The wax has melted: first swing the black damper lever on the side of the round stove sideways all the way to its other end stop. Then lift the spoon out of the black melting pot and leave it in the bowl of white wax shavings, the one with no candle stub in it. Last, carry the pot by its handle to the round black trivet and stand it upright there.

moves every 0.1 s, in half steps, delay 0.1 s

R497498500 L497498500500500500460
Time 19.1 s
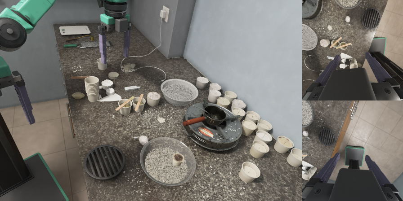C539 R437585319500600500428500430080e364537308 L479585406500600500428500430080e421539451

L503504497500500497460
L513512496501498493460
L530528490504496484468
L551546483506494475500
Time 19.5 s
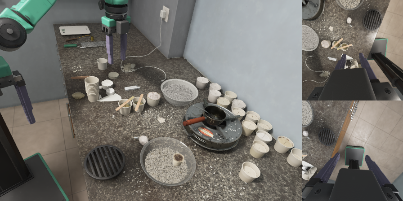C539 R437584319500600500428500430080e364537308 L483588405505600501429505429034e422539451

L571564475507490465500
L589576471509488458500
L598584468509488455500
L602586466507490451500
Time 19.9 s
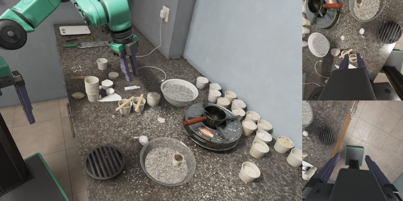C539 R437584319500600500428500430080e364537308 L498601400528596508438524426024e426540448

L603584465506490449500
L601584462504490448500
L592578465504492451500
L582568472503494455500
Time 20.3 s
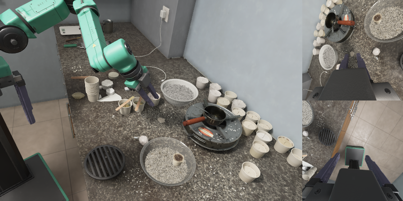C539 R437584319500600500428500430080e364537308 L520620393557580516456547423024e439546440

L578560476500494458500e548526427
L579556480499494456500e546522407
L578552482500496455500e543540404
L565540489500498460500e533554425
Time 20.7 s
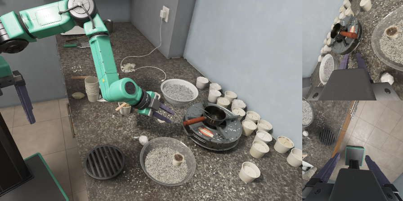C539 R437584319500600500428500430080e364537308 L537633388578559522477559422024e450553424

L552526496500498469500
L533512502500500477500e511530458
R494498503 L517502503499500484500e506512463
L506496500
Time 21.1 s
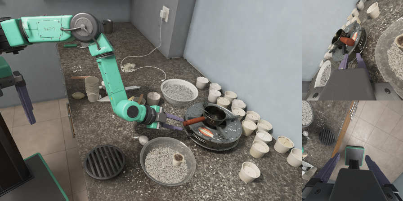C539 R437584319500600500428500430080e364537308 L547639388588542524491563423024e455562411

hold
hold
L499498501
hold
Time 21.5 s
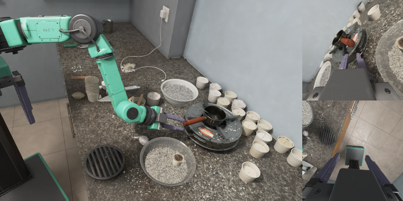C539 R437585319500600500428500430080e364537308 L548639388588541523492562422024e455562409

L500500503e501502487
L501500501e500494469
L503504500e496486448
L506500500e495488438
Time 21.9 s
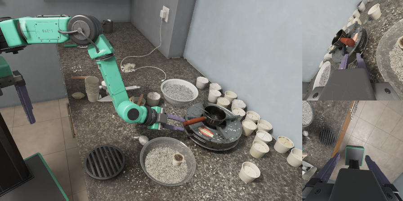C539 R437585319500600500428500430080e364537308 L549640388588541523492562422024e455561406

L504496501e494492455
hold
L497494503
hold
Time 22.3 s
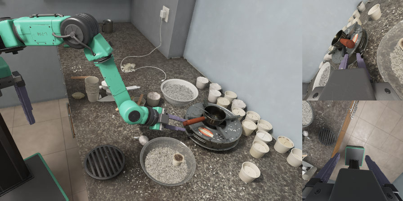C539 R437585319500600500428500430080e364537308 L550640388588541523492562422024e454559398

hold
R496502499
R496506499e503508500 Le499506499
R497510500e503514503 Le497506500
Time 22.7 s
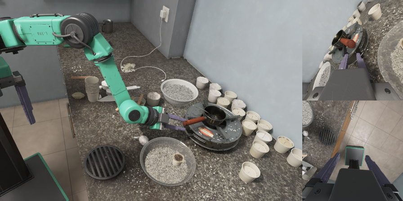C539 R437585319500600500428500430080e364537308 L550640388588541523492562422024e454559398

R496514501e503520503 Le499506501
R496518501e503522503 Le497508503
R496522499e501526501 Le496508504
R497526500e504532501 L497494500e496510504
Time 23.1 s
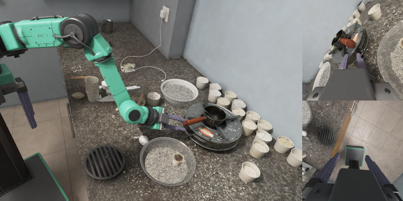C539 R437589319500600500428500430080e364541308 L550640388588541523492562422024e453560399

R497530500e504536501 Le493512504
R496532501e503538503 Le493514504
R496536501e501540501 Le492514503
R497538500e501542501 Le490516504
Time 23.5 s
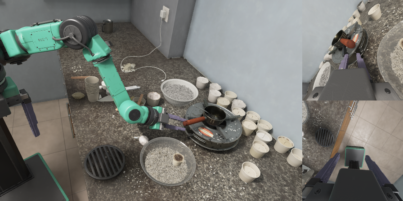C539 R437596319500600500428500430080e364547308 L550640388588541523492562422024e452561400

R496540499e503544500 Le490518504
R496542499e503544500 Le490518504
R497544500e503544500 Le489518503
R496544501e503544500 Le489518503
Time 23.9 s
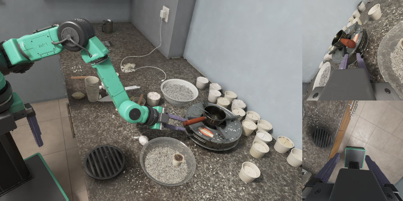C539 R437605319500600500428500430080e364556307 L550639388588541523492562422024e450564402

R496544501e503544500 Le489520503
R497544500e503544500 Le490522507
R497542500e503542500 Le490524510
R497538500e501542501 Le490524510
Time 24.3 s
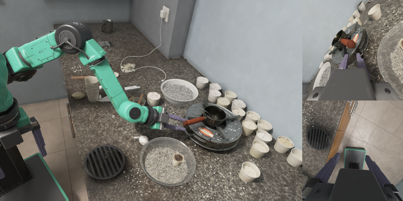C539 R437615319500600500428500430080e364565307 L550639388588541523492562422024e447567404

R497536500e501542501 Le489526508
R497536500e503542503 Le489526508
R496534501e503542503 L497498500e490528507
R496532501e503542503 Le490528507
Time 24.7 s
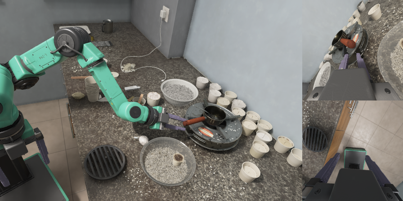C539 R437623319500600500428500430080e364573307 L550639388588541523492562422024e444572406

R497530500e503540506 Le489528506
R497526500e501532504 Le493522504
R497522500e501526501 Le494518503
R497516500e503520500 Le499514501
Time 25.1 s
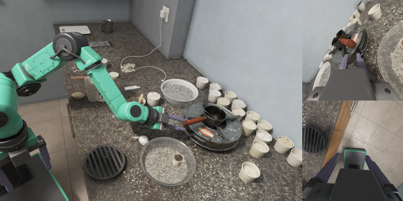C539 R437630319500600500428500430080e364582308 L550639388588541523492562422024e441578408

R496514499e503516500 Le499514501
R497508500e501512501 L497500500
R497504500
hold
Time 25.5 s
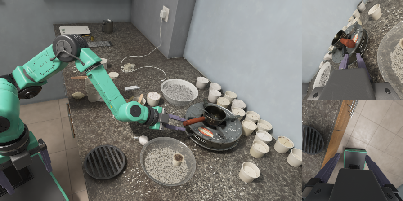C539 R437632319500600500428500430080e364584308 L550640388588541523492562422024e441579409

hold
L500498500
L504500501e510512507
L508504503e514518511
L511506506e516520510
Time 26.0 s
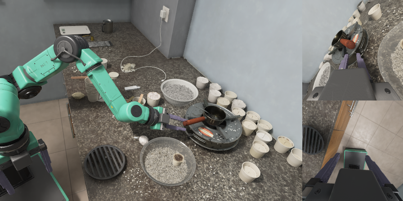C539 R437632319500600500428500430080e364584308 L551640388588541523492562422024e442580410

L514506506e516522507
L517506506e516524504
L517508506e516524504
L514506503e514522503
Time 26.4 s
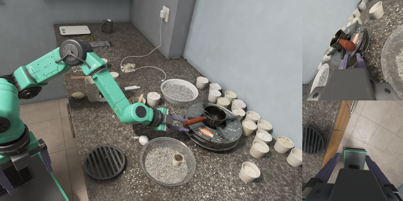C539 R437632319500600500428500430080e364584308 L555642389588541524492562422024e444584412

L508504503e511518506
L506500503e508514506
hold
hold
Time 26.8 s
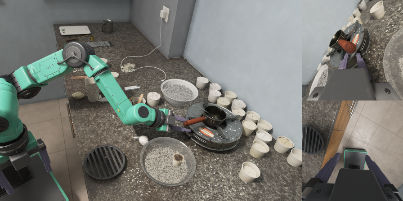C539 R437632319500600500428500430080e364584308 L557643390588541524492562422024e446588413

hold
hold
L500504494483494494524e510522516
L501504487469490491500
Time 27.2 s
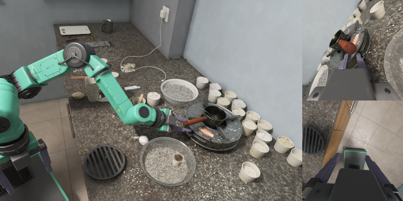C539 R437632319500600500428500430080e364584308 L557642389589540523495559420024e447589414

L501506490476492496500
L500506492
L499506499499500501500
L499504499
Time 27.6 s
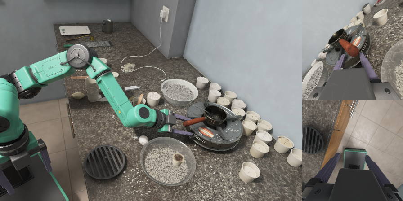C539 R437632319500600500428500430080e364585308 L557642388589540523500550414044e448591415

hold
hold
L499504499501502501500
hold
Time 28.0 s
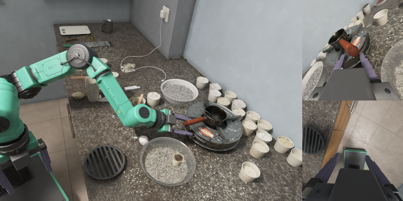C539 R437632319500600500428500430080e364585308 L557642388589540523500550413044e448591416

hold
hold
hold
hold
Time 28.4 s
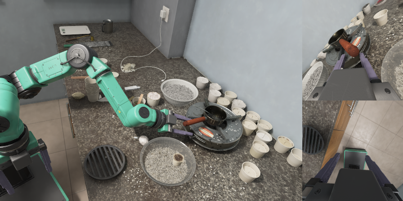C539 R437632319500600500428500430080e364585308 L557642388589540523500550413044e448591416

hold
hold
L499504499501502501490
L499504499501502501490
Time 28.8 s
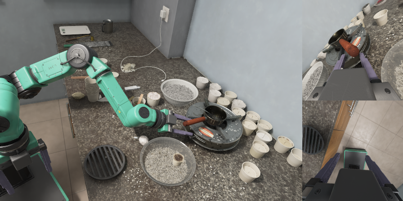C539 R437632319500600500428500430080e364585308 L557642388589540523500550413044e448591416

L499504499501502501504
hold
L499506496
L501506499501500501500
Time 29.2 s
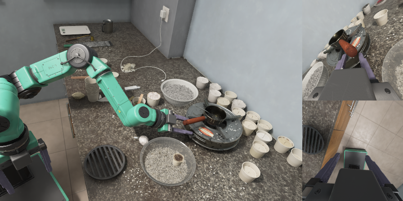C539 R437632319500600500428500430080e364585308 L557642389589540522500550413037e448591416

L503508500501498501500
L504508501
hold
hold
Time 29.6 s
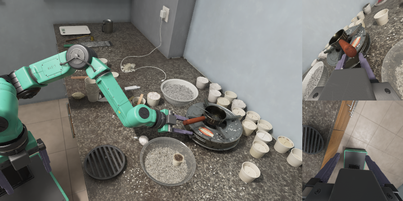C539 R436632319500600500428500430080e364585308 L557642389589539523500550414038e448592415

hold
hold
L507508493489488503527e510514484
L510508487477478503500e516524476
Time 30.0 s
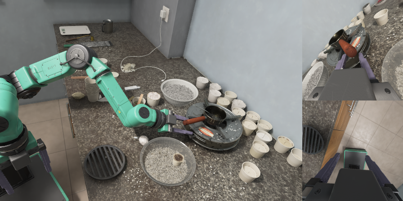C539 R437632319500600500428500430080e364585308 L557642389589540524501550413038e448591415

L509508489482484501500e513520482
Le506510494
hold
hold
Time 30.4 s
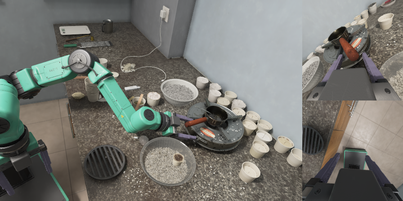C539 R437632318500600500428500430080e364585308 L559643386586543528510540409060e450595412

L496506501503502503500
L497506500
hold
hold
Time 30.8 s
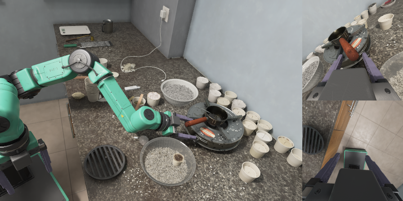C539 R437632319500600500428500430080e364584308 L559643387586543528510539408060e450595413

hold
hold
L496506501
hold
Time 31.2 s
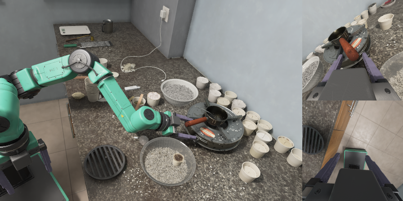C539 R437632319500600500428500430080e364584308 L559643387586543528510539408060e450595413

hold
hold
hold
hold
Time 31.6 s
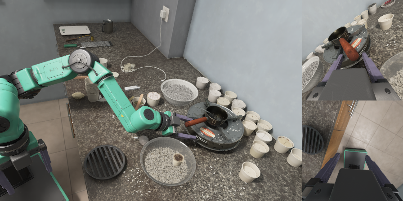C539 R437632319500600500428500430080e364584308 L559643387586543528510539408060e450595413

L503502494494490503520
L509500489487480501500
L507500490492484500500
hold
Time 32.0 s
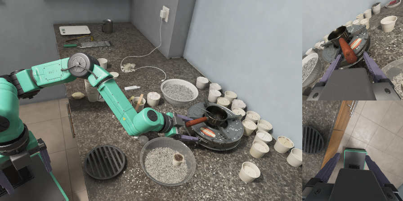C539 R437632319500600500428500430080e364584308 L561643385583545532518533407075e451596408

L496498499500500500500
hold
hold
hold
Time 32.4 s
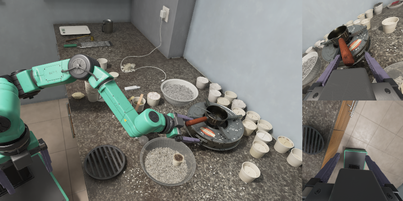C539 R437632319500600500428500430080e364584308 L561643385583545533519532407076e451596407

hold
hold
hold
hold
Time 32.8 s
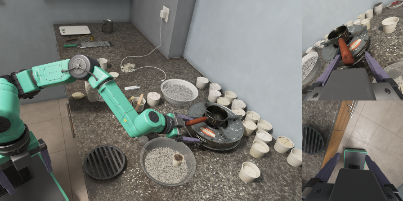C539 R437632319500600500428500430080e364584308 L561643385583545533519532407076e451596407

hold
hold
hold
hold
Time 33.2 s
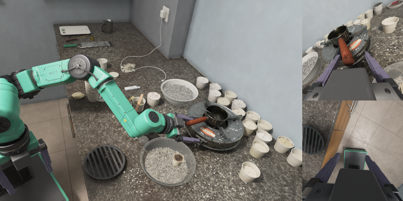C539 R437632319500600500428500430080e364584308 L561643385583545533519532407076e451596407

hold
L496498499501502501490
L499496499501504501490
L504494499503516497490
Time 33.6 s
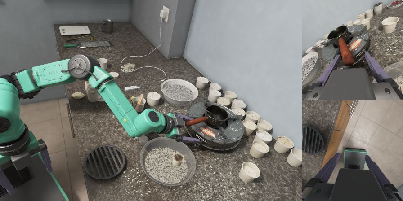C539 R437632319500600500428500430080e364584308 L561643385583545533519532407075e451596407

L516496501504530493491
L523498503504542490500
L524502501504546487500
L520506500504544487500
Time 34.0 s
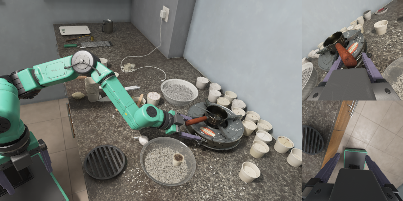C539 R437632319500600500428500430080e364584308 L564642385591540513499534406057e451597415

L518510501506536489500
L514510503504520493500
L506508503503508497500
hold
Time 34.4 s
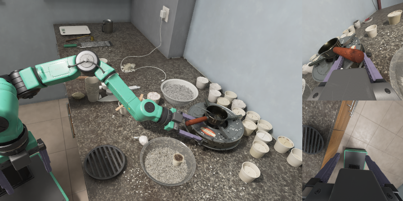C539 R437632319500600500428500430080e364584308 L567643384594533494482537409056e450603426

hold
hold
hold
hold
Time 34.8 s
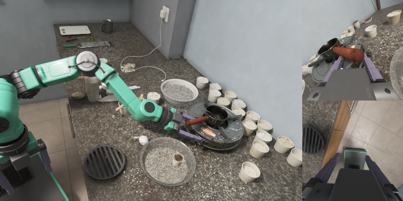C539 R437632319500600500428500430080e364585308 L567643384594533494481538409056e450603426

hold
hold
L501504504
hold
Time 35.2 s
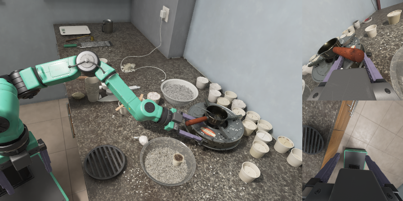C539 R437632319500600500428500430080e364585308 L567643384594533494481538409056e450603426

L501504504
hold
hold
hold
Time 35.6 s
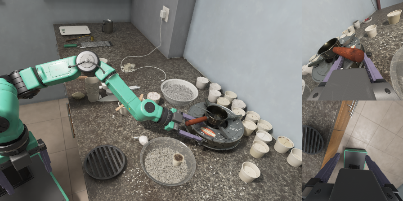C539 R437632319500600500428500430080e364584308 L567643384594533494481538409056e450603426

hold
hold
hold
L510502504500484500524
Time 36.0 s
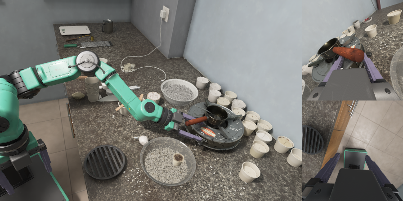C539 R437632319500600500428500430080e364584308 L567643384594533494481538409056e450603426

L517502503497472500500
L513502499499478499500
hold
L499508501499500501500
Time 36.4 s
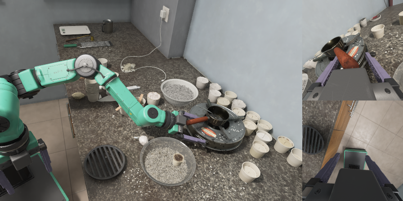C539 R437632319500600500428500430080e364584308 L570642385595532507495537407078e452602418

hold
L499508501
hold
hold
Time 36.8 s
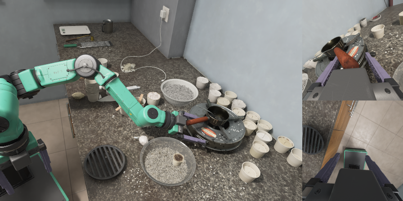C539 R437632319500600500428500430080e364584308 L570642385595532507495537407078e452602417

hold
hold
L497508500
hold
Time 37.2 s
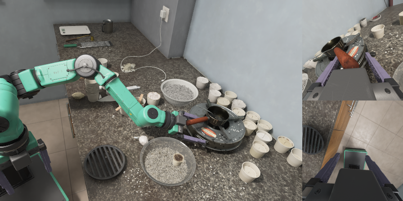C539 R437632319500600500428500430080e364584308 L570642385595532507495537407078e452602417

hold
hold
hold
hold
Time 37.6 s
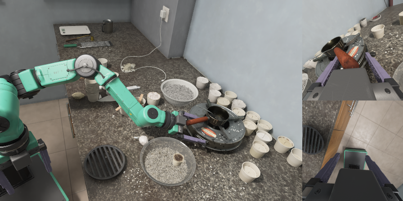C539 R437632319500600500428500430080e364584308 L570642385595532507495537407078e452602417

hold
hold
L497506497499502501490
L499504496
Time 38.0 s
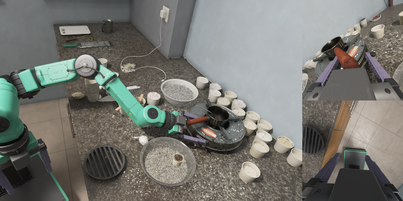C539 R437632319500600500428500430080e364584308 L570642385595532507495537407078e452602417

L503504494499510499500
L507502496500518494500
L504498499500516492500
L503500500499510493500
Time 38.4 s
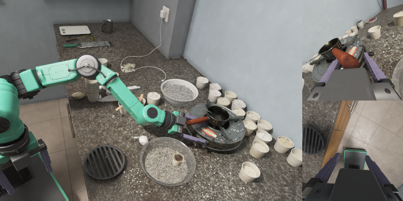C539 R437632319500600500428500430080e364584308 L570643384596529498487538408068e452604421

L501502501499506496500
hold
hold
hold
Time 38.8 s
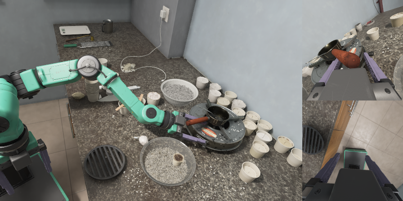C539 R437632319500600500428500430080e364584308 L571643383596527496486538409068e452605422

L499498501500500500500
hold
hold
hold
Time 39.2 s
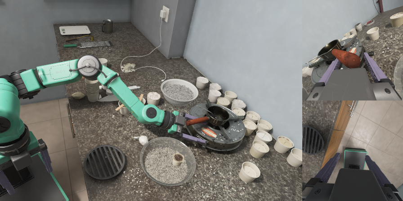C539 R437632319500600500428500430080e364584308 L571643383596527496485539409068e452605422

hold
L497498500
hold
hold
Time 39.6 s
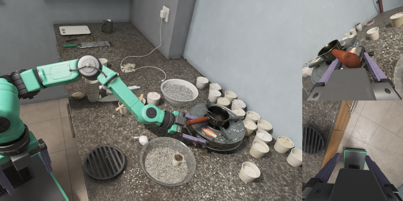C539 R437632319500600500428500430080e364584308 L571643383596527496485539409068e452605422

hold
L499500501497500500509
L500502503496498499500
L500504503
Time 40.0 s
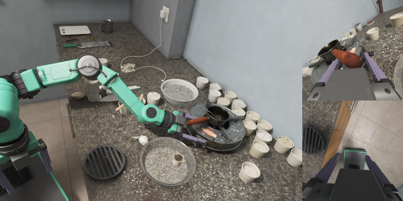C539 R437632319500600500428500430080e364584308 L571642384596526496486538409073e452606422

L500506500
hold
hold
hold
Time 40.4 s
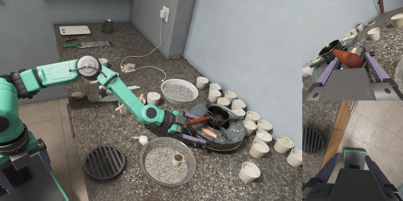C539 R437632319500600500428500430080e364584308 L571642384597526497487538409076e452606422

hold
hold
L494506500496500501493
L486504500
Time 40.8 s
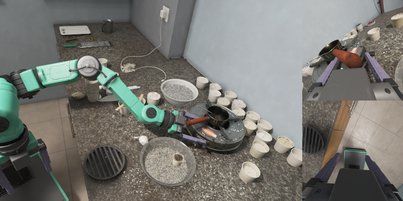C539 R437632319500600500428500430080e364585308 L571642384597526497487538409076e452606422

L472500500
L458494503
L443488503
L436480504
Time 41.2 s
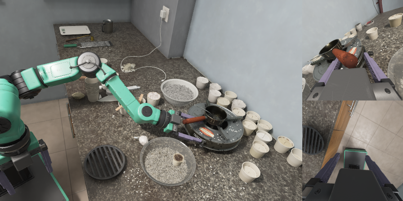C539 R437632319500600500428500430080e364584308 L565642384596527496486537408069e451605427

L434474504497498503500
L435466503496498504500
L439456501491498511500e476508541
L445444501487496518500e477496531
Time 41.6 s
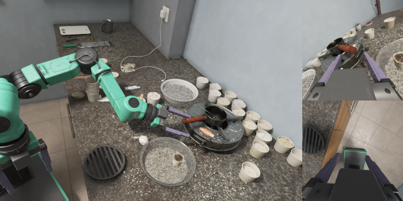C539 R437632319500600500428500430080e364584308 L552637385596529496486535407069e445607439

L458438508486494525500e480474517
L472438520483494531500e483458506
L494448534482492532500e486452494
L513462544482492530500e494454483
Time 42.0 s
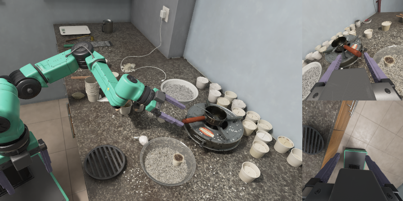C539 R437632319500600500428500430080e364584308 L545625387588547495483521404069e441603444

L531478551483490528500e503460472
L542484557484490527500
L539492554487492524500
L531492543490494518500
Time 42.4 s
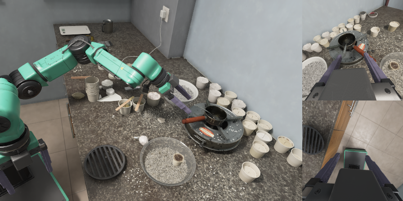C539 R437632319500600500428500430080e364584308 L553620398577563494487506401069e441595438

L521494530493496513500
L511496517496498507500
L503496508497498503500
hold
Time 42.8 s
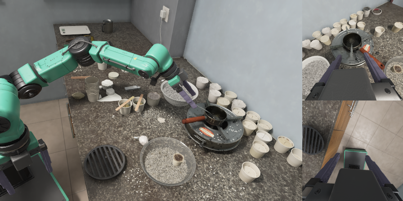C539 R437632319500600500428500430080e364584307 L558620404572569492489500401069e444592431

hold
hold
hold
hold
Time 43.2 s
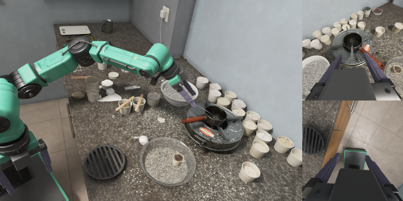C539 R437632319500600500428500430080e364584307 L558620404572569492489500401069e444592430

L493496501
hold
hold
hold
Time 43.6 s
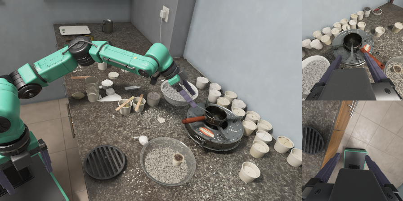C539 R437632319500600500428500430080e364584308 L557620404572569492489500401069e444592431

hold
hold
hold
hold
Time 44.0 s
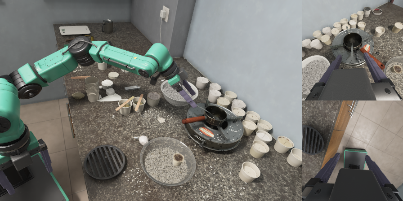C539 R437632319500600500428500430080e364584308 L557620404572569492489500401069e444592431

hold
hold
hold
hold
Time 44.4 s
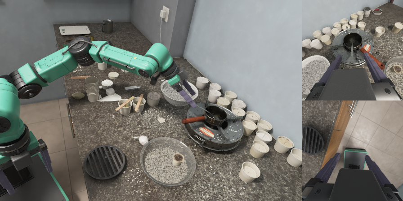C539 R437632319500600500428500430080e364584308 L557620404572569492489500401069e444592431

hold
hold
hold
hold
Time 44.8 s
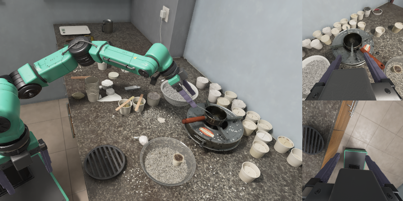C539 R437632319500600500428500430080e364584308 L557620404572569492489500401069e444592431

hold
hold
hold
hold
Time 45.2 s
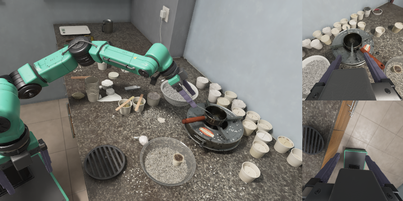C539 R437632319500600500428500430080e364584308 L557620404572569492489500401069e444592431

hold
hold
hold
hold
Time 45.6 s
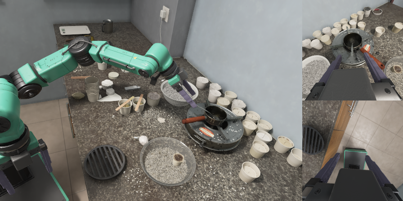C539 R437632319500600500428500430080e364584308 L557620404572569492489500401069e444592431

hold
hold
hold
hold
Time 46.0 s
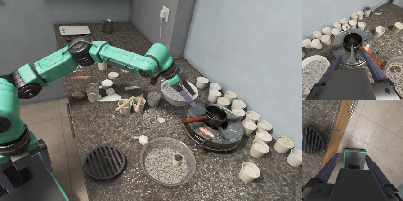C539 R437632319500600500428500430080e364584308 L557620404572569492489500401069e444592431

hold
hold
hold
hold
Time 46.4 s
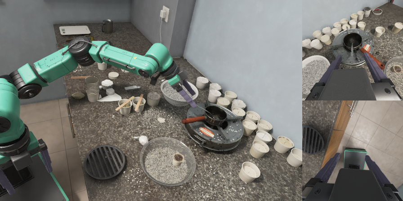C539 R437632319500600500428500430080e364584308 L557620404572569492489500401069e444592431

hold
hold
hold
hold
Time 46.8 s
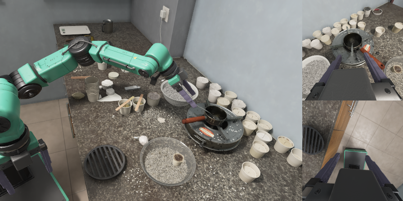C539 R437632319500600500428500430080e364584308 L557620404572569492489500401069e444592431

hold
hold
hold
hold
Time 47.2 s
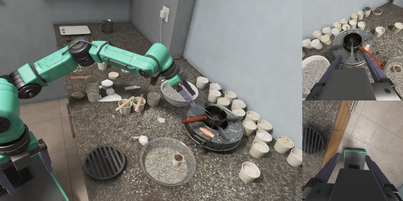C539 R437632319500600500428500430080e364584308 L557620404572569492489500401069e444592431

hold
hold
hold
hold
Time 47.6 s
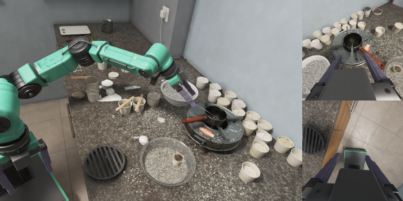C539 R437632319500600500428500430080e364584308 L557620404572569492489500401069e444592431

hold
hold
hold
hold
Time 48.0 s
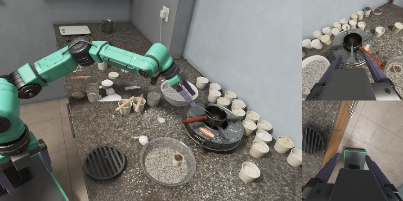C539 R437632319500600500428500430080e364584308 L557620404572569492489500401069e444592431

hold
L497500500500500500460
L500504500500502500460
L504510501500504500460
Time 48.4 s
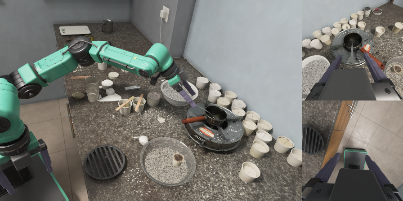C539 R437632319500600500428500430080e364584308 L558620404572569492489500401069e444593431

L507514501500504500460
L510520501500506500488
L513524501501508499500
L513522501501508499500
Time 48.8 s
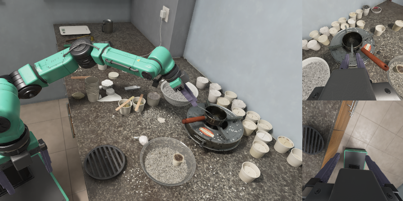C539 R437632319500600500428500430080e364584308 L561625404571569489485500401020e446595429

L508518503500506500500
L504512501500504500500
L501506501
hold
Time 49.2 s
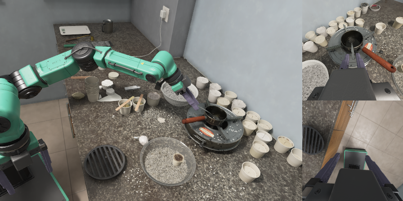C539 R437632319500600500428500430080e364584307 L563628405571570487481500402020e447596428

L497498500
hold
hold
L496496499500500500479
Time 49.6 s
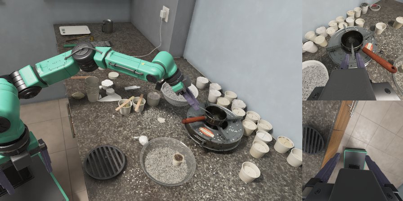C539 R437632319500600500428500430080e364584307 L563628405571570487481500402020e448596427

hold
L494498500
hold
L496498501
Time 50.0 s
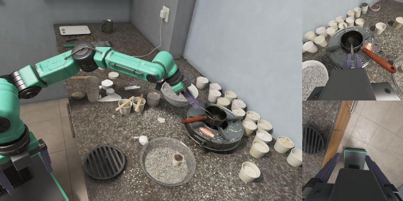C539 R437632319500600500428500430080e364584307 L563628404571570487481500402009e448596427

hold
hold
hold
hold
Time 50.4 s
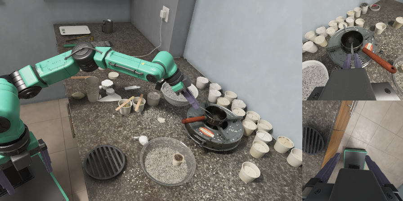C539 R437632319500600500428500430080e364584308 L563628405571570487481500402009e448596427

hold
R497498500
R497492500 L496492501
R497482500e501486501 L496480501e500484497
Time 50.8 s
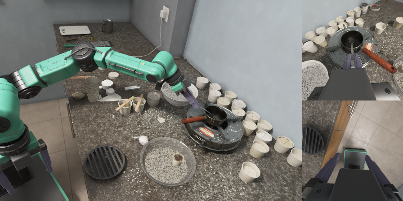C539 R437632319500600500428500430080e364584308 L563628405570570487481500402009e448596427

R497470500e503470500 L496466499e501468499
R494458500e503458500 L496456499e501458499
R494450500e503456503 L494450500e501454496
R497442500e504456507 L496442501e501452493
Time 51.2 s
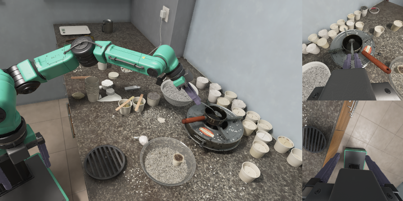C539 R437625319500600500428500430080e364578307 L563621405571570487481500402009e448591427

R499444501e504456507 L496442501e501454493
R497452500e503458503 L496450499e501456496
R497456500e501458501 L496454499e500456497
R497456500e501458501 L496454499e500456497
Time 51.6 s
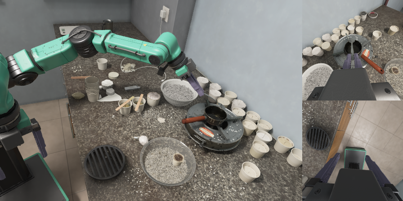C539 R437612319500600500428500430080e364566308 L563609405570570487481500402009e448578426

R497456500e503458503 L496454501e500456497
R496456501e501458501 L496454501e500458497
R496452501e503458503 L494450500e501456496
R496452499e503458503 L494452500e501458496
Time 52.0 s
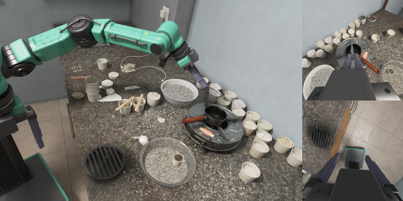C539 R437604319500600500428500430080e364559308 L563601405570570487481500402009e448571426

R496456499e503460503 L494454500e501458496
R497460500e503462500 L496458501e503460497
R497456500e504460501 L496454499e503458497
R497456500e503458503 L496454499e503458497
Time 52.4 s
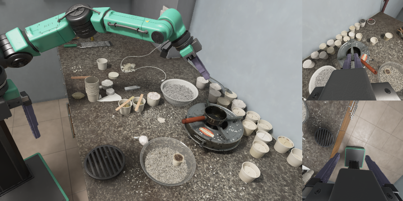C539 R437595319500600500428500430080e364550308 L563591405570570487481500402009e448562426

R496456501e501458501 L494456500e501458499
R496460501e503460500 L496460501e501458499
R494468500e501460499 L496466501e501460501
R496480499e501474499 L494478500e501474501
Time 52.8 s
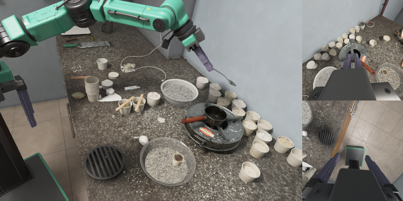C539 R437586319500600500428500430080e364541308 L563583405571570487481500402009e448552427

R497490500 L494488500e501490499
hold
hold
hold
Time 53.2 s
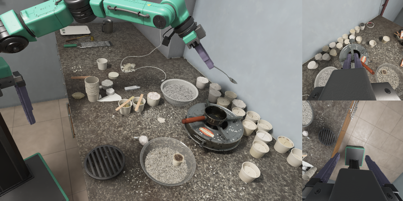C539 R437585319500600500428500430080e364537307 L563581405570570487481500402009e448549427

hold
L491502508
L487512518500496497500
L483528534500494497500
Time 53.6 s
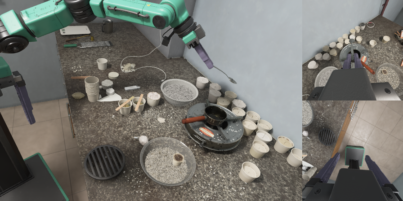C539 R437585319500600500428500430080e364537307 L562582406571569488483501402009e447550430

L479538547500492497500
L474544551499490496500
L474542548499490496500e486572557
L476540544500492497500e493610541
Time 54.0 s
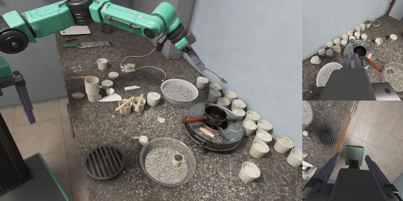C539 R437585319500600500428500430080e364537307 L559590415573568491488500401009e444556440

L477542540501492496500e499654513
L474550548501490496500
L472560568501486496500
L466566579501484496500
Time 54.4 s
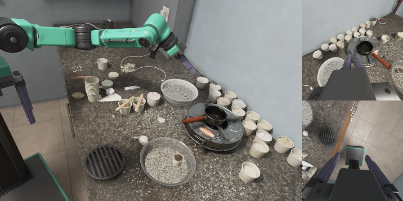C539 R437585319500600500428500431080e364537307 L555600424575566495494500400009e442584444

L463568585500484494500
L464570583500486494500
L467570575501488496500
L472568568503490497500
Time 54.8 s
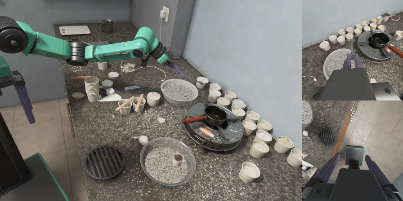C539 R437585319500600500428500430080e364537307 L548615441578563503504499400009e434603444

L473564561501492499500
L476556552501494499500
L479544541
L486528528
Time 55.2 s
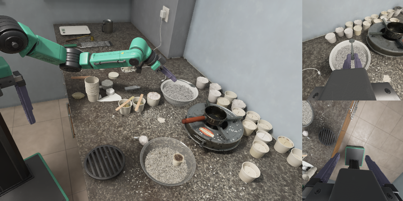C539 R437585319500600500428500430080e364537307 L544629452578562507509500400009e426611444

L490516518500498500500
L494506508
hold
hold
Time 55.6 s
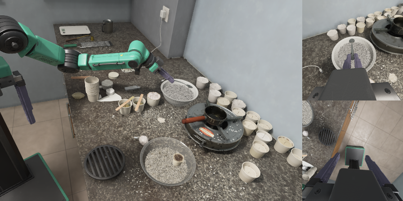C539 R437585319500600500428500430080e364537307 L542632456578562508510500400009e424613444

hold
L496502499
L496506499
L497514500
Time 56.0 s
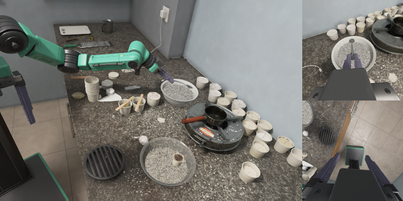C539 R437585319500600500428500430080e364537307 L542633456578562508510500400009e423613444

L497522500499500499500
L499532499
L499536499e496506499
L497532500
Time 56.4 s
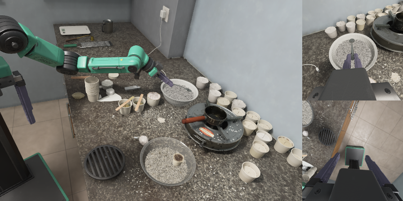C539 R437585319500600500428500430080e364537307 L543639455579561507510500400009e423614443

L496526499
L496518499
L497510500
L497504500
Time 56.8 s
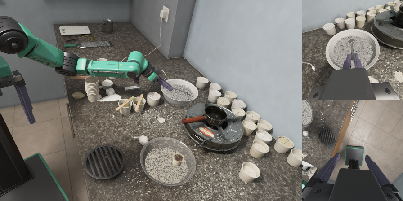C539 R437585319500600500428500430080e364537308 L542645455579561507510500400009e422616443

hold
L497500500
hold
hold
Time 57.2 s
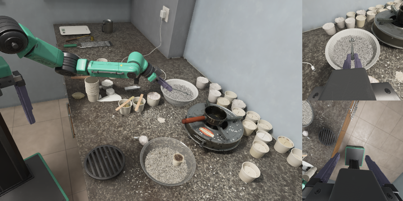C539 R437585319500600500428500430080e364537308 L542645455579561507510500400009e422616442

hold
L497498500500500500513
hold
hold
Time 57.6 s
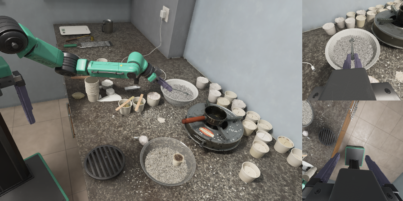C539 R437585319500600500428500430080e364537308 L542645455579561507510500400021e422616442

hold
hold
hold
hold
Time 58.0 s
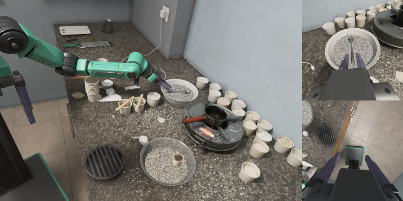C539 R437585319500600500428500430080e364537308 L542645455579561507510500400022e422616442

hold
hold
hold
hold
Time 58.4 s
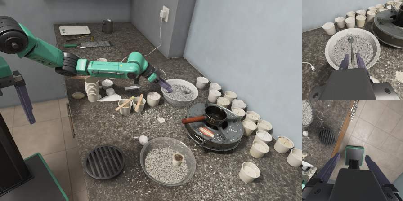C539 R437585319500600500428500430080e364537308 L542645455579561507510500400022e422616442

hold
hold
L494488500500500500512
L490478499
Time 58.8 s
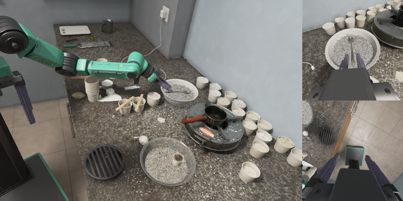C539 R437585319500600500428500430080e364537308 L542645455579561507510500400022e422616442

L486464497500502500500
L482452493503504500500
L482446479510508499500
L486450466518514496500
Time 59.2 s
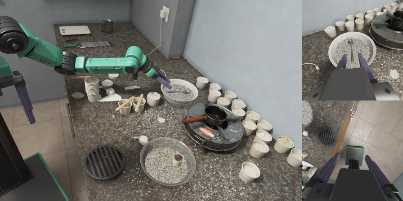C539 R437585319500600500428500430080e364537308 L540637454579561507508501400034e420616444

L493462450527524493500
L499476436534530492500
L503486426538534490500
L504490422541536490500
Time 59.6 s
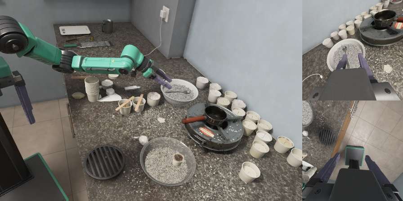C539 R437585319500600500428500430080e364537308 L539630441584555504488526404034e417615446

L506490421544536487500
L507490419545536486500
L504490419545534486500
L504490419545532486500
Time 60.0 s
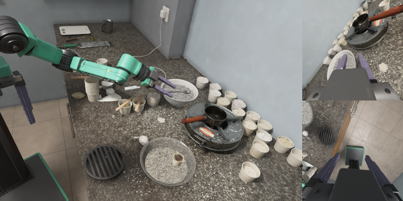C539 R437585319500600500428500430080e364537308 L541629423589546499469558424034e418613447

L506490421545530486500
L506492421547530485500
L506490421548530483500e527484496
L506490424548528483500e530482493
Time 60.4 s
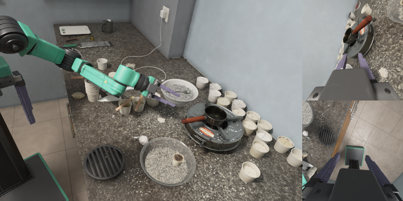C539 R437585319500600500428500430080e364537308 L542628409592538495464580452034e422612447

L509492429547526482500e533486487
L513496436547524482500
L517500452541520485500
L518502468533516487500
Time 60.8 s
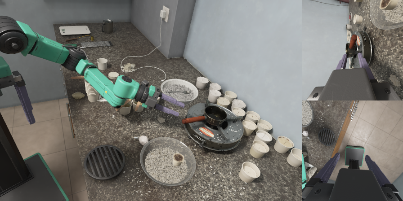C539 R437585319500600500428500430080e364537308 L545627394595529490470595490034e428609444

L514502483524512490500
L509502494516508493500
L503500500
hold
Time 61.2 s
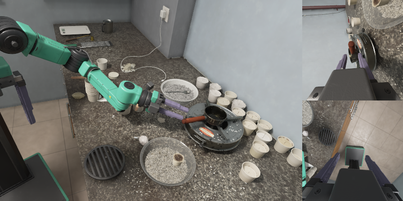C539 R437585319500600500428500430080e364537308 L549628391596525487476597507034e432608441

hold
L501498499
L507500499
L513502499
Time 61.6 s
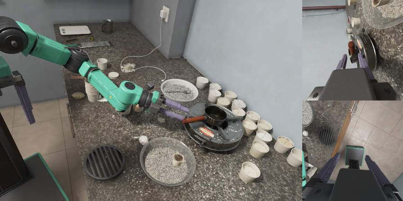C539 R437585319500600500428500430080e364537308 L549628390596525487476597507034e432609440

L518502499
L527504496
L535506496
L538508496
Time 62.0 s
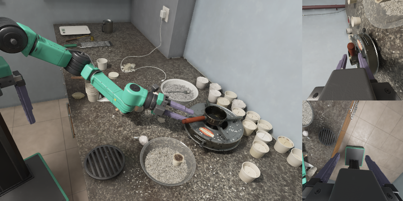C539 R437585319500600500428500430080e364537308 L555629390596525487476597507034e434609437

L537508494
L530504496
L521502496
L514502497
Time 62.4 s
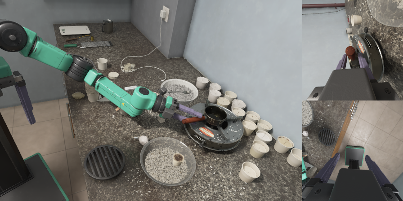C539 R437585319500600500428500430080e364537308 L563631389596525487476597507034e438611428

L508500497
hold
hold
hold
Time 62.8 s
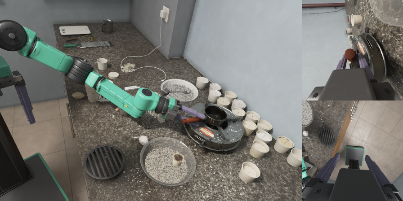C539 R437585319500600500428500430080e364537308 L565632388596525487476597507034e440611424

L496496501500500500466
hold
hold
hold
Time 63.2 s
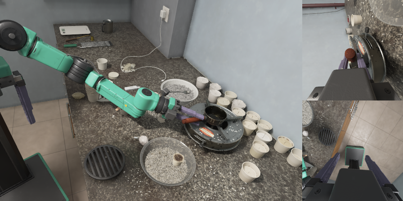C539 R437585319500600500428500430080e364537308 L565632388596525487476597507018e440611425

hold
hold
hold
hold
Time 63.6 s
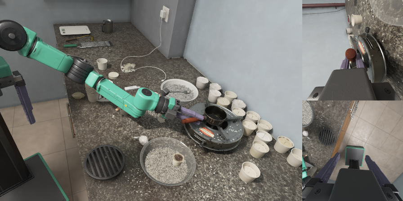C539 R437585319500600500428500430080e364537308 L565632388596524487476597507018e440611425

L497494500
L497488500
L497474500
L496460501
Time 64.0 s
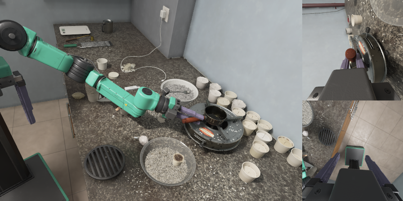C539 R437585319500600500428500430080e364537308 L565630388596525487475597507018e440610426

L490452499
L480448494501502499500
L465454487501504499500
L449462480
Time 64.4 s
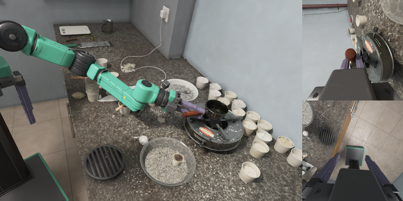C539 R437585319500600500428500430080e364537308 L561621387596526486475597507018e441604433

L429476472500504497500
L412486466
L400496459499504499500
L393500454499506499500
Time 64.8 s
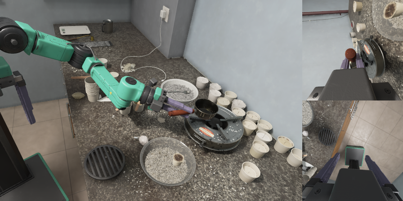C539 R437585319500600500428500430080e364537308 L544619380595525483475597508018e435603442

L390504454501506499500
L390504454501506499500e472512517
L390504454499506499500e473514513
L390504454499506499500e475518508
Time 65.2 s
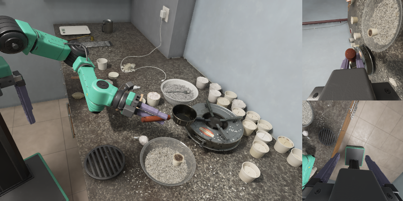C539 R437585319500600500428500430080e364537308 L521620370594526479476597509018e429605447

L388508456500506497500e476522501
L391508456500508497500
L390508454500510500500
L388508456500510500500
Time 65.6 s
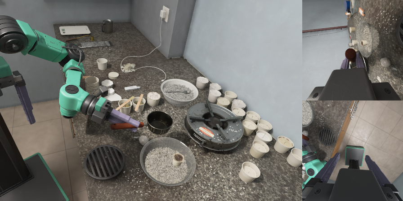C539 R437585319500600500428500430080e364537308 L498623361593526475476597510018e424610447

L388508456499510499500
L390508457499510499500
L393510457500510497500
L397514459500510497500
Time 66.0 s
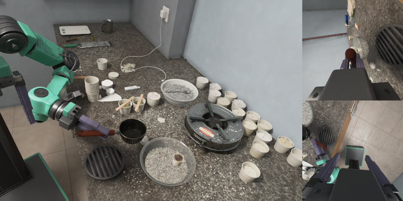C539 R437585319500600500428500430080e364537308 L478625354592526469477597511018e419615445

L410522463499510499500
L425532470500508500500e477522483
R497498500 L446540477500506500500e484516487
L465544484499506499500
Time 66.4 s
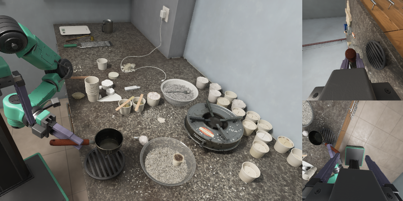C539 R437585319500600500428500430080e364537308 L460631347590526464477597513018e413622440

L480544491
L489540497
L494528500
L497516500
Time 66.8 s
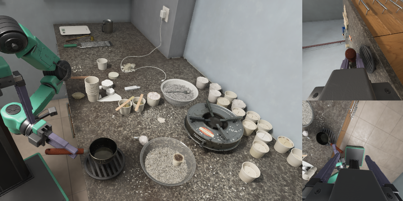C539 R437585319500600500428500430080e364537308 L457641346589525462478597512018e411623440

hold
L497500500
hold
hold
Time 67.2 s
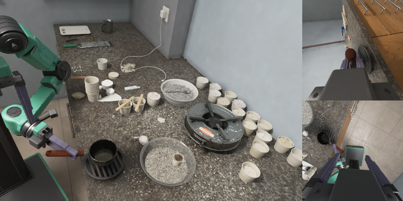C539 R437585319500600500428500430080e364537308 L457642346589525462478597513018e411623440

L497498500
L499500501
L500504500
L500510500
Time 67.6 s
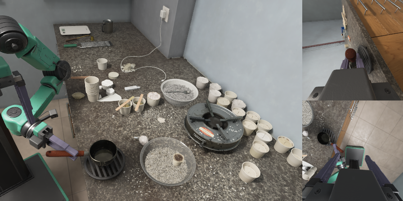C539 R437585319500600500428500430080e364537308 L457642346589525462478597513018e411623440

L499512501
L499514501501500499500
L497514500
L499510499
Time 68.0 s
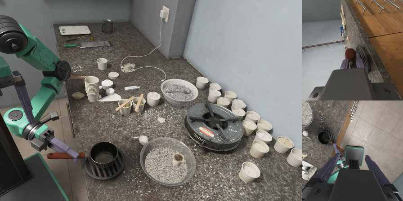C539 R437585319500600500428500430080e364537308 L457645346589525462478597513018e411623440

L499506499500500497500
L499504501
hold
hold
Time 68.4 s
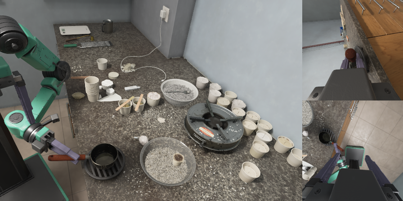C539 R437585319500600500428500430080e364537308 L458647346589524462479597513018e411623439

hold
L497498500500500500516
hold
hold
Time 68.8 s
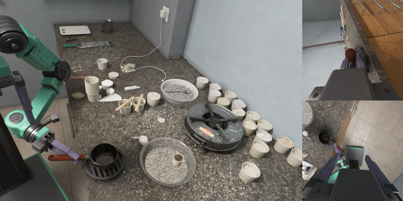C539 R437585319500600500428500430080e364537308 L458647346589524462479597513018e411623439

hold
hold
hold
hold
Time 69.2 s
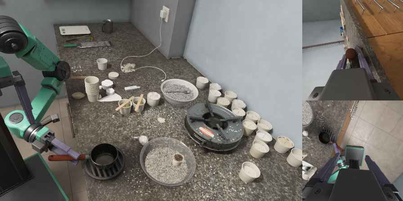C539 R437585319500600500428500430080e364537308 L457647346589525462479597513034e411623439

hold
L492496503
L484494504
L473490510
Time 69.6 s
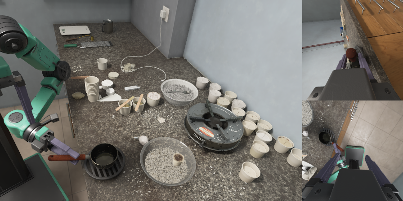C539 R437585319500600500428500430080e364537308 L456647346589524462479597513034e410623440

L462488515
L452482520
L446476522
L452474520
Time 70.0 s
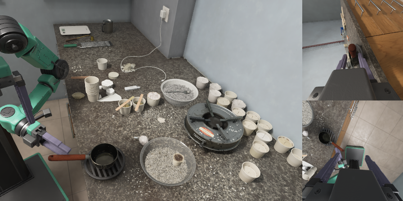C539 R437585319500600500428500430080e364537308 L448644349589525462479597513034e408622442

L459476515
L473482510
L483488506
L492494503
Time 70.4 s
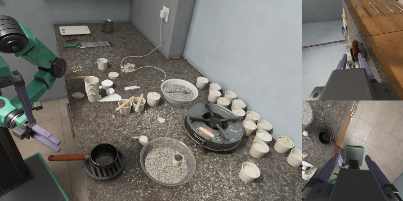C539 R437585319500600500428500430080e365537308 L441640353589525462479597513034e404621445

hold
hold
hold
hold
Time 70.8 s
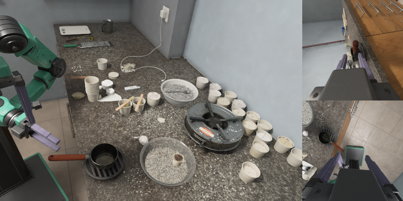C539 R437585319500600500428500430080e365537308 L441640353589525462479597513034e404621445

hold
hold
hold
hold
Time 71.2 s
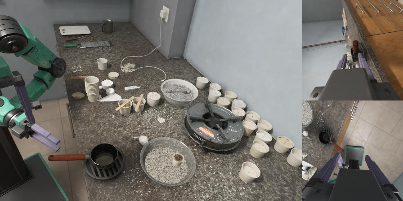C539 R437585319500600500428500430080e364537308 L441640353589525462479597513034e404621445

hold
hold
hold
hold
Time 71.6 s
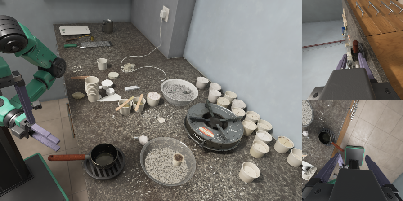C539 R437585319500600500428500430080e364537308 L441640353589525462479597513034e404621445

hold
hold
hold
hold
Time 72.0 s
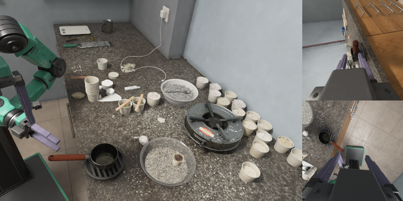C539 R437585319500600500428500430080e364537308 L441640353589525462479597513034e404621445

hold
hold
hold
hold
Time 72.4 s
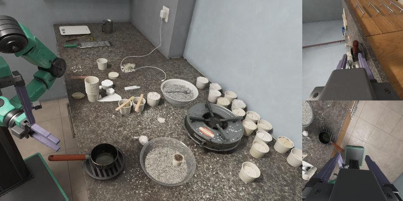C539 R437585319500600500428500430080e364537308 L441640353589525462479597513034e404621445

done
